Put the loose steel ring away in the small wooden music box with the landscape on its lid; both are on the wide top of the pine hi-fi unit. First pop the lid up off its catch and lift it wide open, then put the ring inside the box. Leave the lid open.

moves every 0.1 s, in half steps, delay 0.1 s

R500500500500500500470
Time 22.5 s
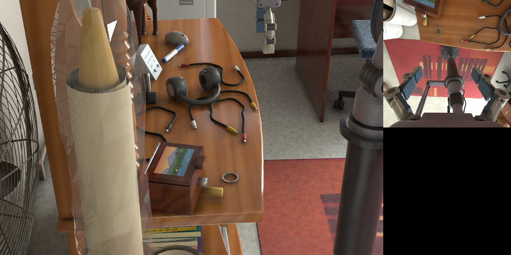C532 R539642567500600501496499600106

R496508493500502502500
R489520479501504506500
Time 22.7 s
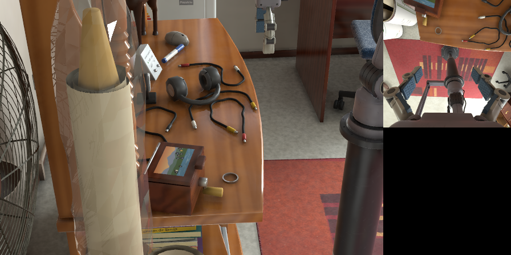C532 R539643567500600501496499600095

R475540459501506515500
R461560441501510521500
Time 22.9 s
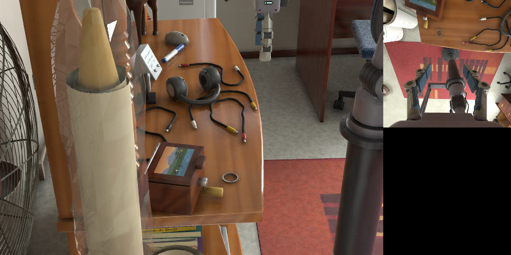C532 R536647562495600501499499600076

R455572432502514525500
R453576429502514527500
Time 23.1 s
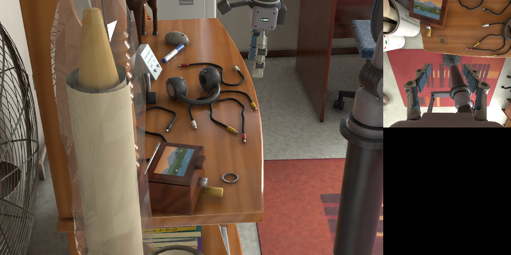C532 R531655555485599503504498600076

R453578431502512527500
R450580433502512527500
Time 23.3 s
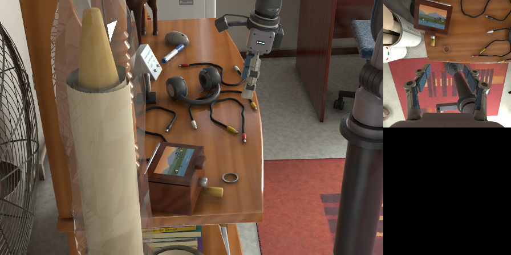C532 R526664547475597505509497600076

R449582438500514527500
R449584447500514527500
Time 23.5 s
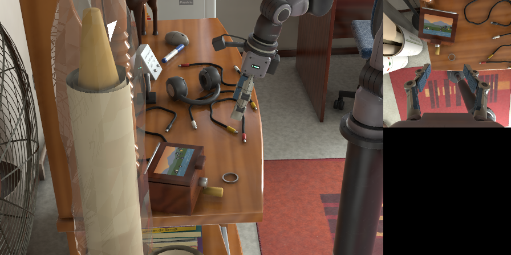C532 R520673540466594507515498599076

R452578460500512525500
R459568474501510521500
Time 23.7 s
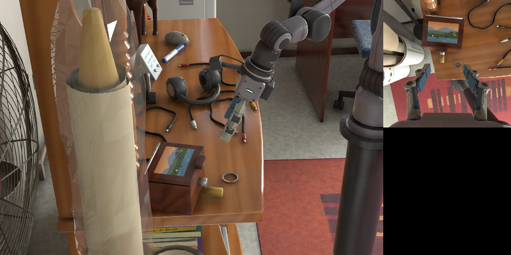C532 R514682535457590509520499598076

R472550487501506513500
R484526496501502506500
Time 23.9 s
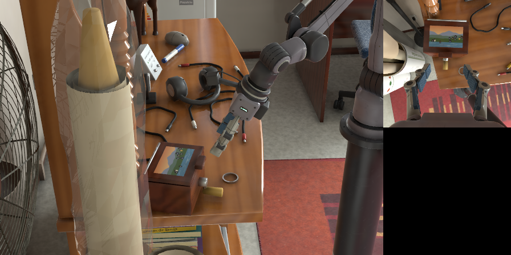C532 R511688534452587511522500597076

R494510501
hold
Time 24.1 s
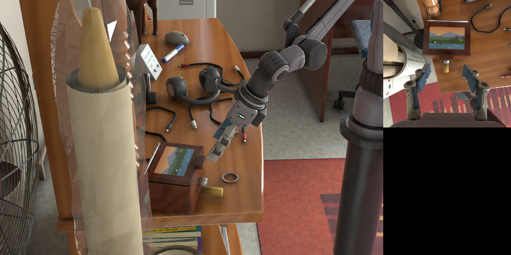C532 R510690534451587511523500597076

hold
R498502500
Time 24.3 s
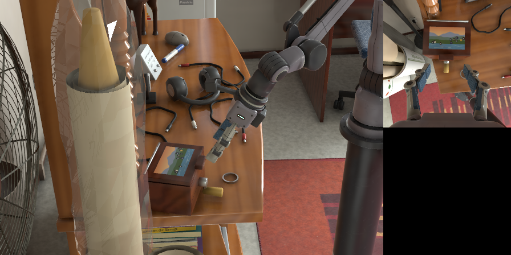C532 R510690534452587511522500597076

R489512502
R481522502500502500500
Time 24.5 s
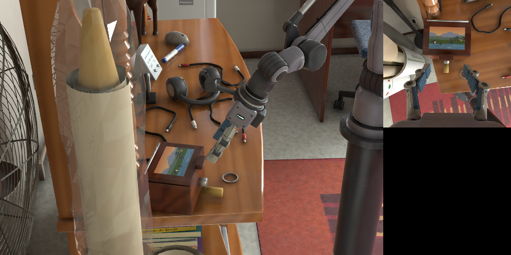C532 R509691534452587511522500597076

R474534504
R474540506
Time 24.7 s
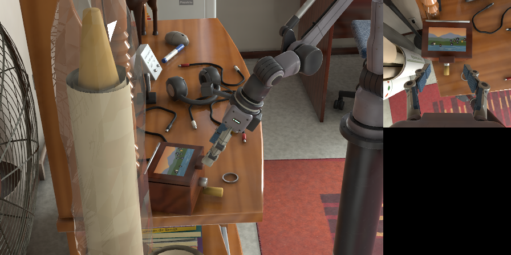C532 R506694534452587512523500597076

R483530504
R491516502
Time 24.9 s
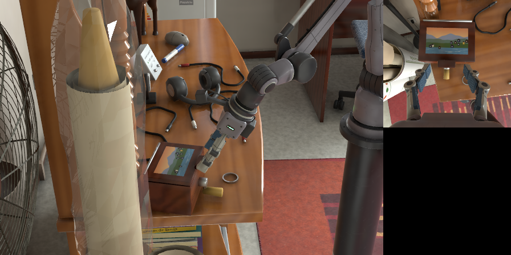C532 R504698535452587512523500597076

R496508501
R498502500
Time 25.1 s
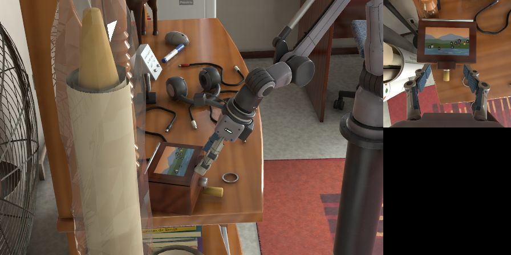C532 R504699535452587512523500597076

hold
hold
R500500500500500502465
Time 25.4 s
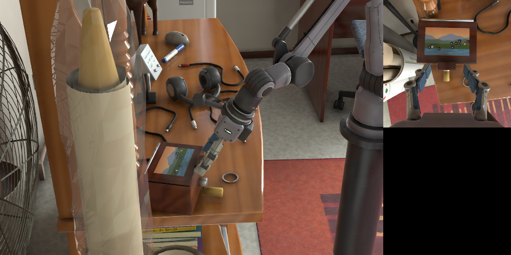C532 R503699535452587512523500597076

hold
hold
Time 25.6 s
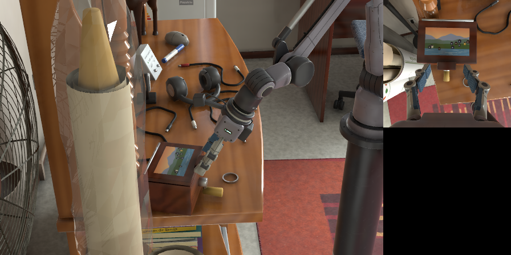C532 R503699535451586512523500597072

hold
hold
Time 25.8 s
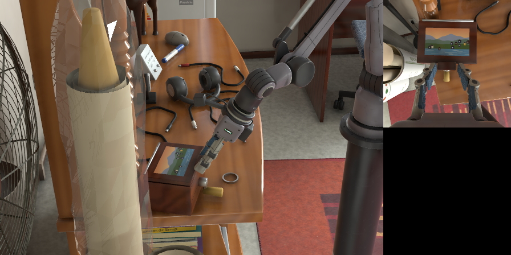C532 R503699535451586512523500597044

hold
R502500500
R506500499
R511500498
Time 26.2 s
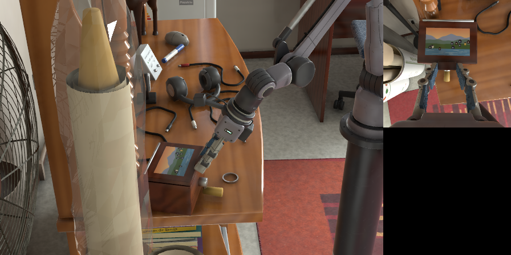C532 R503699535451586512523500597044

R511496498
R508488500
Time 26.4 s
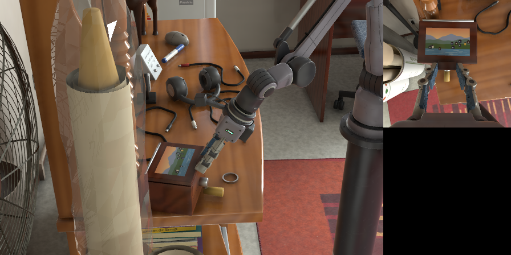C532 R504699535451586512523500597044

R502472500499500498500
R496456501499500496500
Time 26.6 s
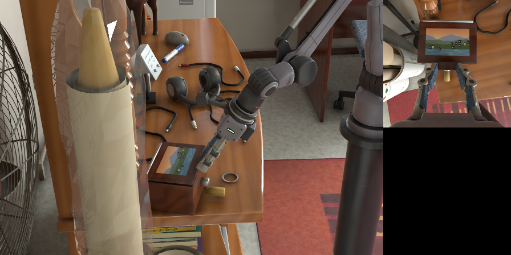C532 R505697535451586512523500597044

R483442502499500496500
R474434506497500497500
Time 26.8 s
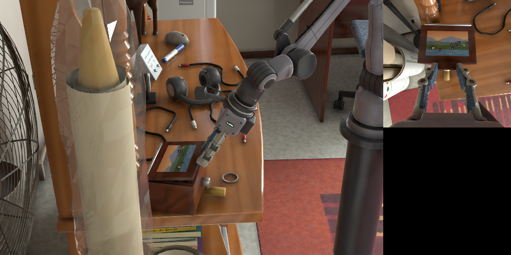C532 R504692535454588512523499597044

R461434507
R453438509498500500500
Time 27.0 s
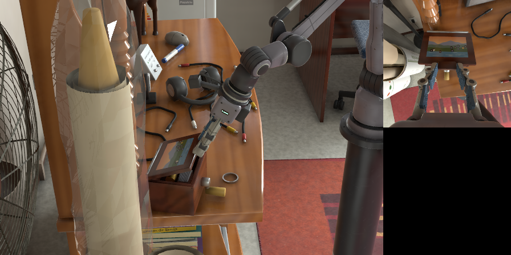C532 R501684536455589510523500597044

R443446513499500498500
R437454514499500498500
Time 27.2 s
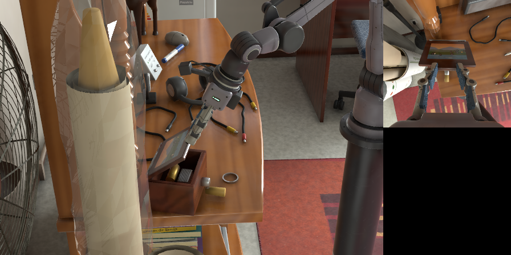C532 R496677537457589510523500597044

R430464516499500498500
R428474516499500498500
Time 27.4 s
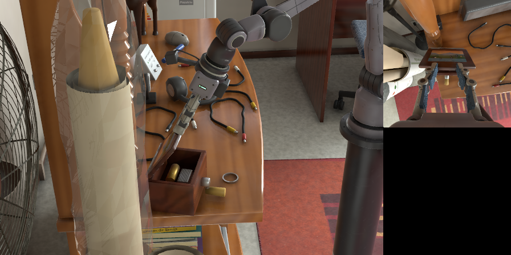C532 R489673538458590510523500597044

R433486515
R443494513498500500500
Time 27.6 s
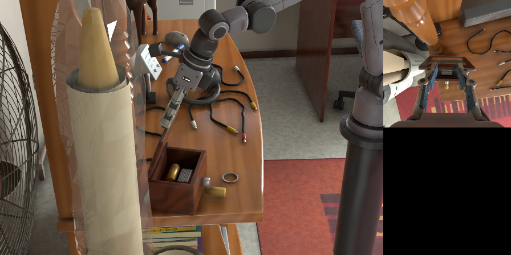C532 R481670540460591510523500597044

R461500507
R481502504
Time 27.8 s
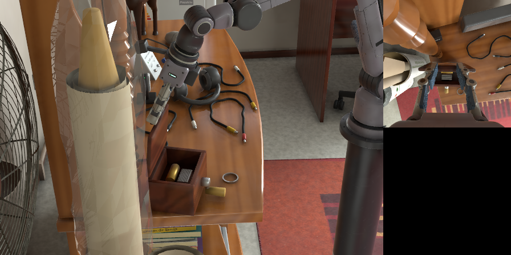C532 R475670542461591509523500597044

hold
R498500500
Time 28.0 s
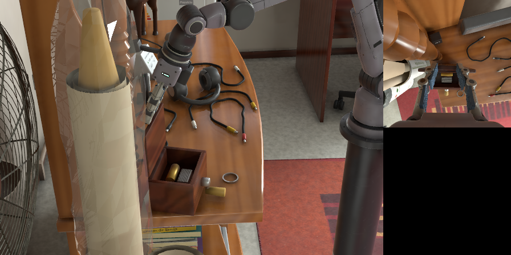C532 R474670542460591509523500597044

hold
hold
R500500500500500500514
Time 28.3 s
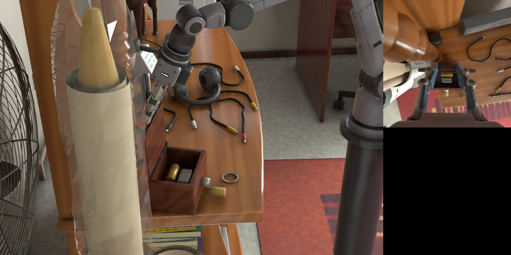C532 R474670542460591509523500597044

hold
hold
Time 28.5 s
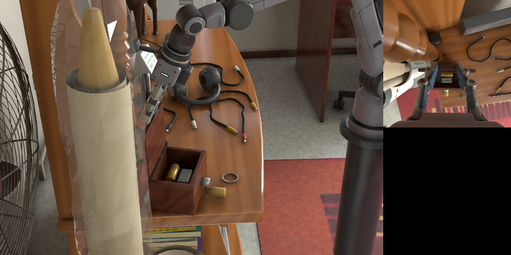C532 R474670542460591509523500597058

hold
R511498498
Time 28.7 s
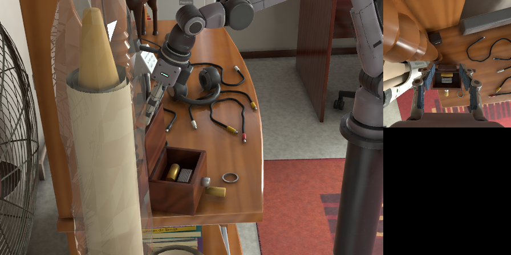C532 R474670542460591509523500597058

R528496496
R558504499499500496500
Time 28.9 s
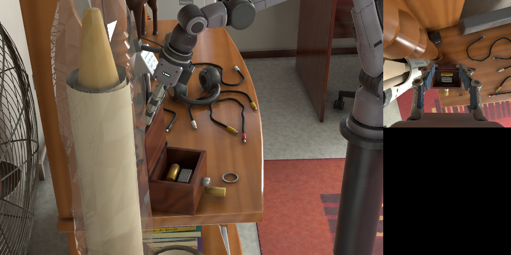C532 R477669542460591509523500597058

R589524505497500487500
R604546513494500480500
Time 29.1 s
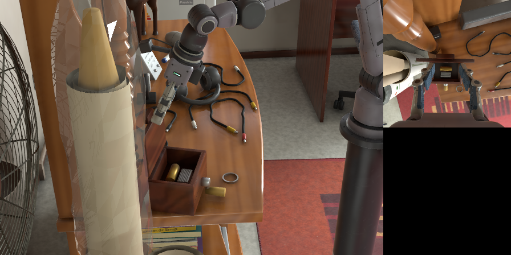C532 R486672542464593508523500597058

R602564522493500476500
R594578527494500474500
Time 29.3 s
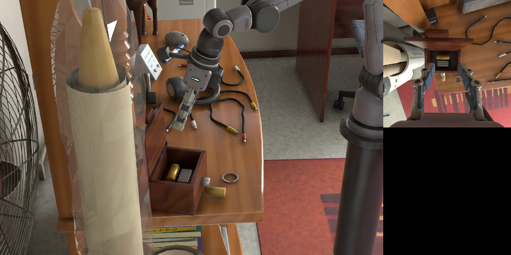C532 R498678544472596506523501597058

R586586527494500472500
R578592527494500472500
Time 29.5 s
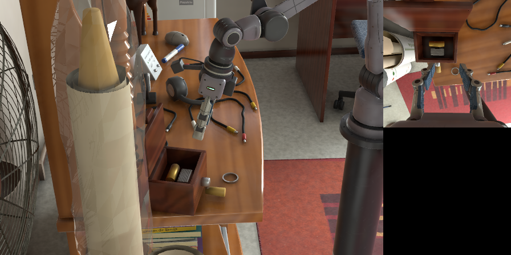C532 R507688547482598504523501597058

R570596527494500472500
R556592524495500476500
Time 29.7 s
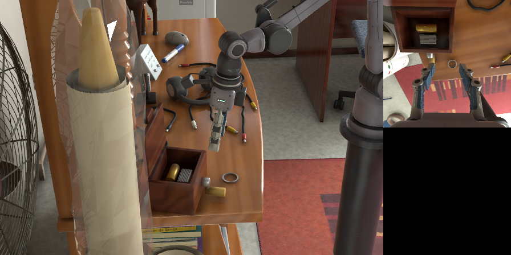C532 R515699550492600501523501597058

R537582515497500485500
R522562509500500492500
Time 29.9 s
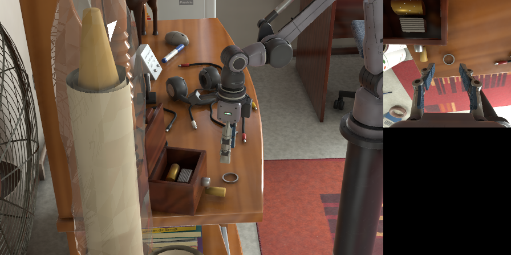C532 R519708552497600500523501597058

R509534504
R502514500
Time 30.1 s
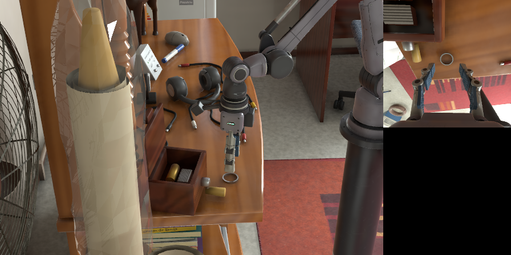C532 R521713552499600500523500597058

hold
hold
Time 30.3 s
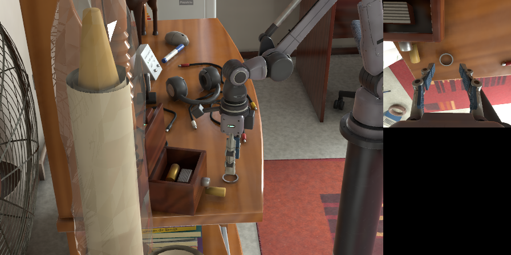C532 R521713552499600500523500597058

hold
R496512499
R494526499
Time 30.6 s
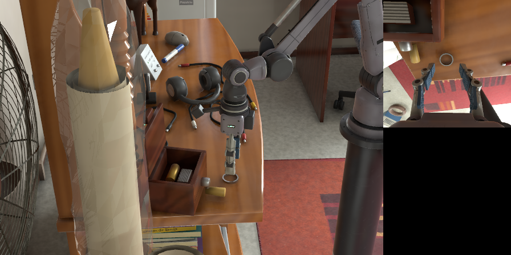C532 R520714552499600500523500597058

R496538499
R499544498
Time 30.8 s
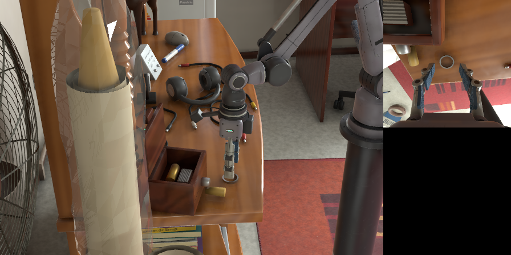C532 R520718552499600500523500597058

R499534498
R500516500
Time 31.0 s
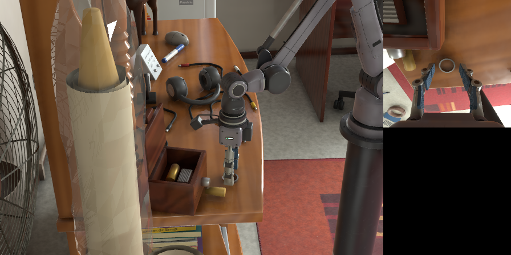C532 R520722552499600500523500597058

R500506500
R500502500
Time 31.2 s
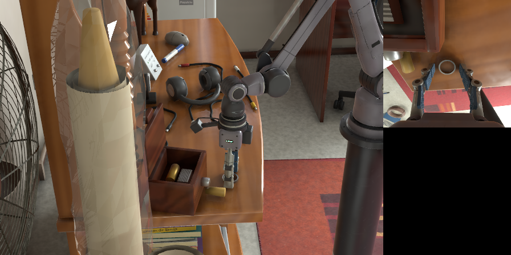C532 R520723552499600500523500597058

hold
hold
R500500500500500500472
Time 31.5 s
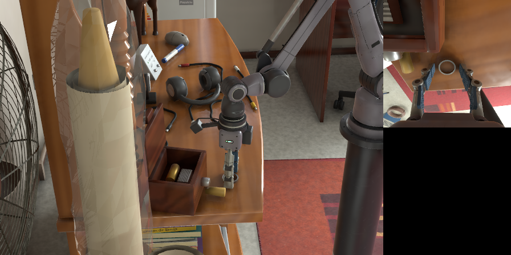C532 R520723552499600500523500597058

hold
hold
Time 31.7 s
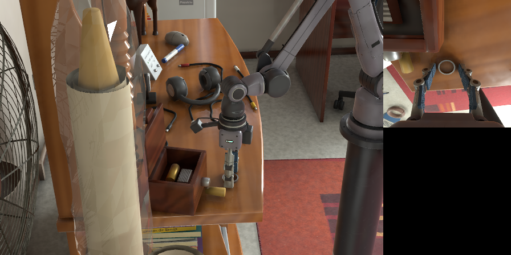C532 R520723552499600501523499597037

hold
hold
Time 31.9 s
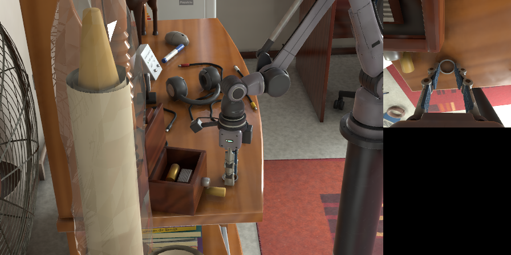C532 R520723552499600501523499597034

hold
R500496500498500500495
R498482500
R495458497
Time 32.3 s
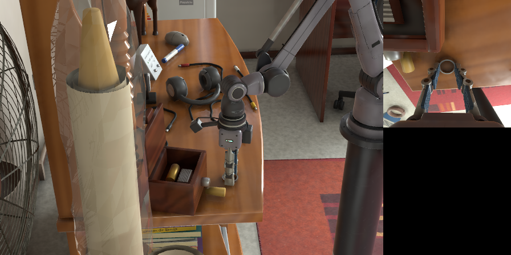C532 R520722552499600500523500597034

R489432493
R482418489500500502500
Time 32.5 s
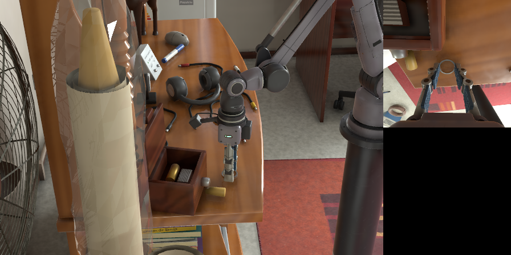C532 R519716551500600500523500597034

R469418484501500504500
R456428477
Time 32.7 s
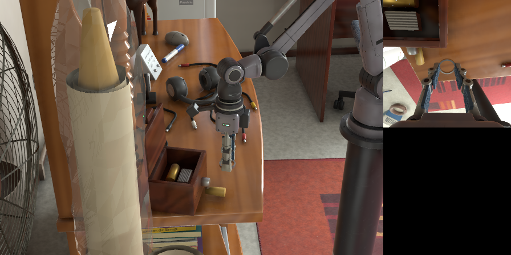C532 R517706550499600500523500597034

R443440470501502504500
R432456465
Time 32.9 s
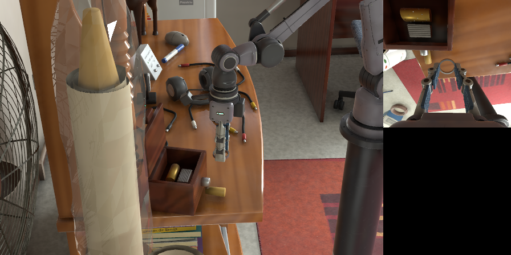C532 R511699547498600501523500597034

R425474461501500504500
R431494463
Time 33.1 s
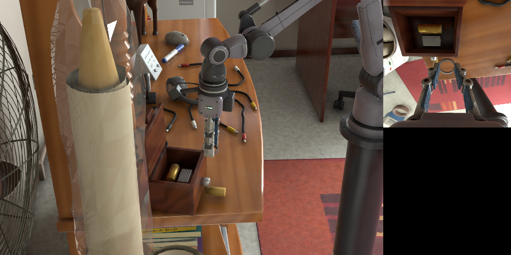C532 R503695543496600501524500597034

R446514468499500504500
R464522479499500504500
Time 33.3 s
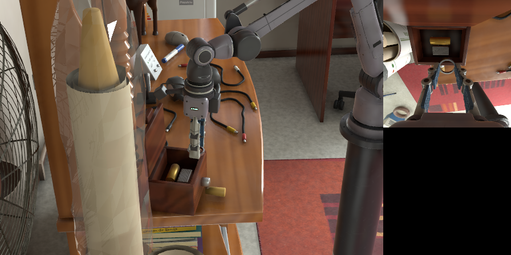C532 R496695539495600501523500597034

R481518491
R494510499
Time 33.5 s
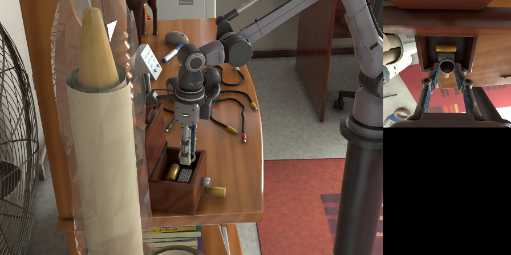C532 R493697537494600501523500597034

hold
hold
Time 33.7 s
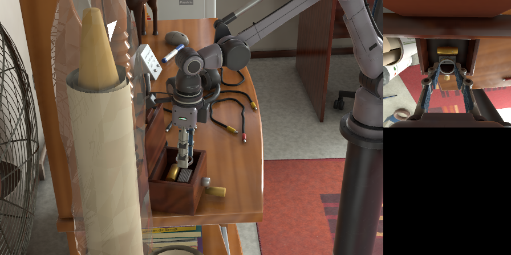C532 R493698537494600501523500597034

hold
R502512499
R502528499
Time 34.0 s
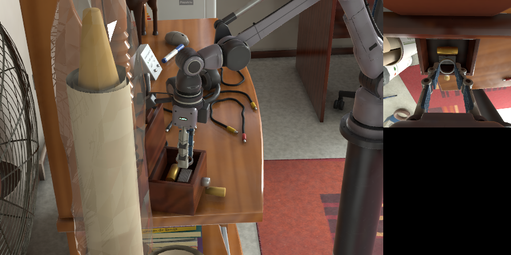C532 R493698538494600501523501597034

R502540499
R500544498
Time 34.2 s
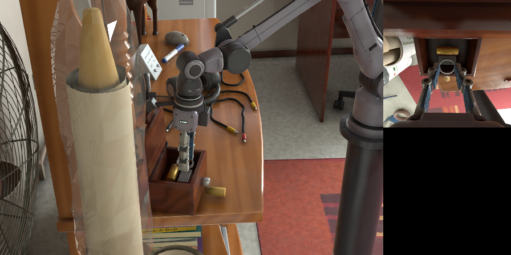C532 R493702537494600501523501597034

R500534500
R500518500
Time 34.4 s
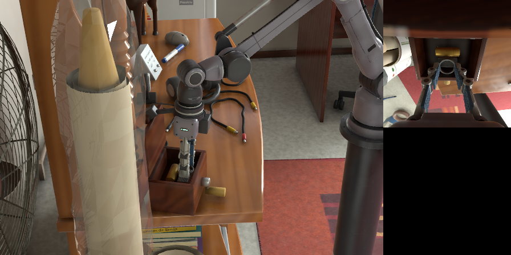C532 R493707537494600501523501597034

R500506500
hold
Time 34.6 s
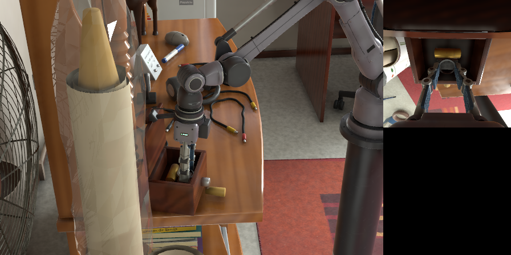C532 R493708537494600501523500597034

R500504500500500500500
hold
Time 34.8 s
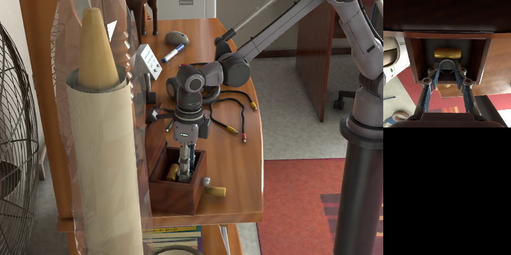C532 R493708537494600502523500597034

R500500500
hold
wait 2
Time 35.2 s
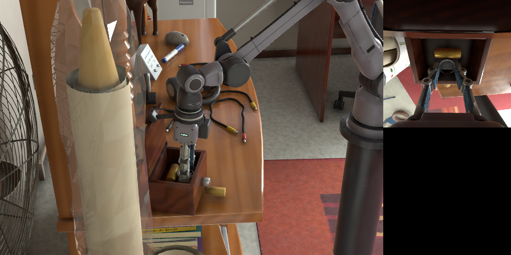C532 R493708537494600501523500597034

R500500500500500500520
hold
hold
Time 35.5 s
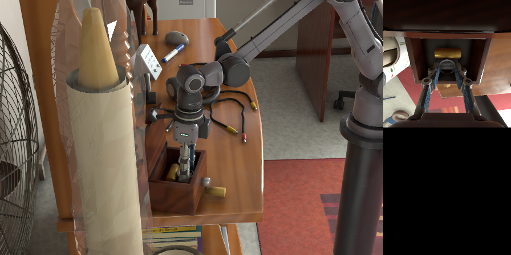C532 R493708537494600501523500597039

hold
hold
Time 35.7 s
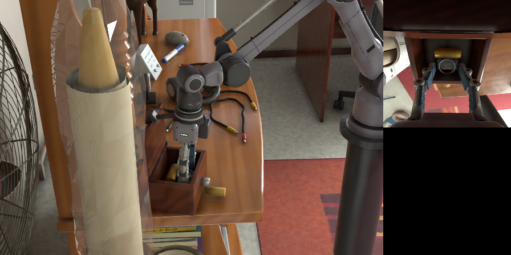C532 R493708537494600501523500597054

R500486500
R502466500
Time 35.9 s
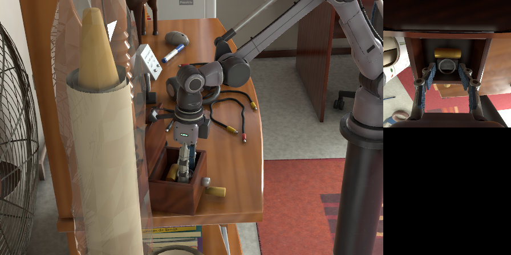C532 R493707537494600501523500597054

R511434498
R522404495
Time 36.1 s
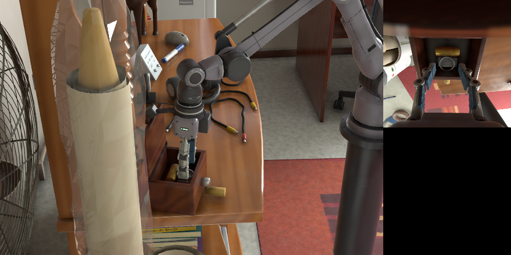C532 R494700537494600501523500597054

R537396490
R550406487
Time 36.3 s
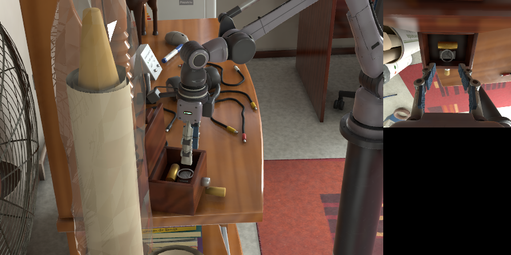C532 R498688536494600502523500597054

R546436488
R530466493
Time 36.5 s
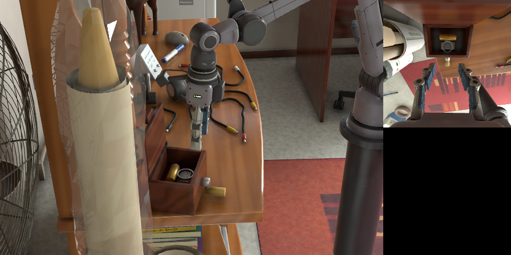C532 R503680535494600502523500597054

R515486495
hold
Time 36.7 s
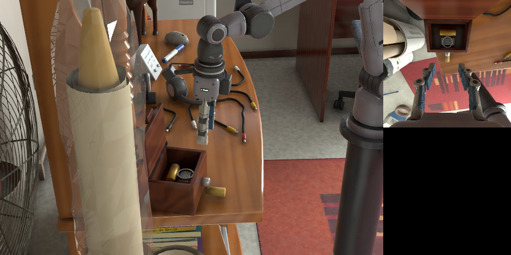C532 R505679534494600502523500597054

hold
hold
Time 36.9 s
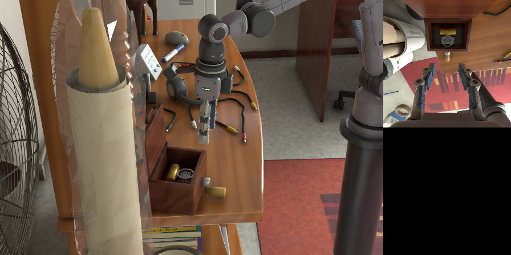C532 R505678534494600502523500597054

hold
hold
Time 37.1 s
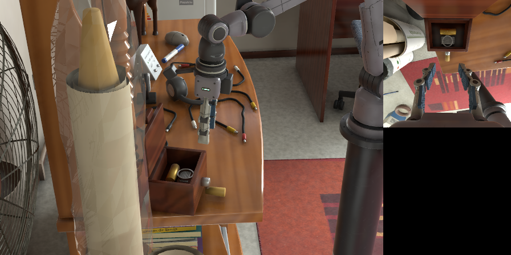C532 R505679534494600502523500597054

hold
hold
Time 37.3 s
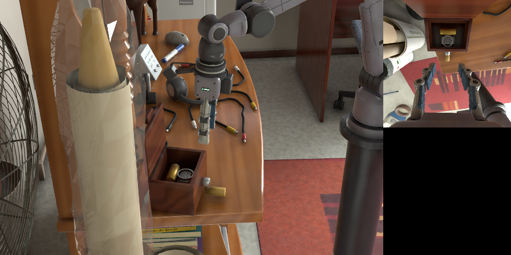C532 R505679534494600501523500597054

hold
hold
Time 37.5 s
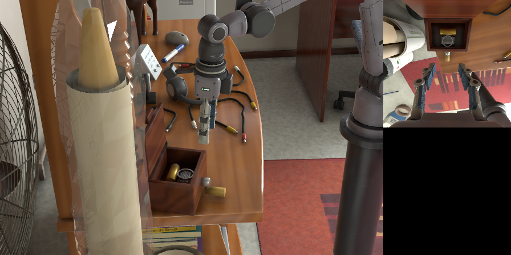C532 R505679534494600501523500597054

done
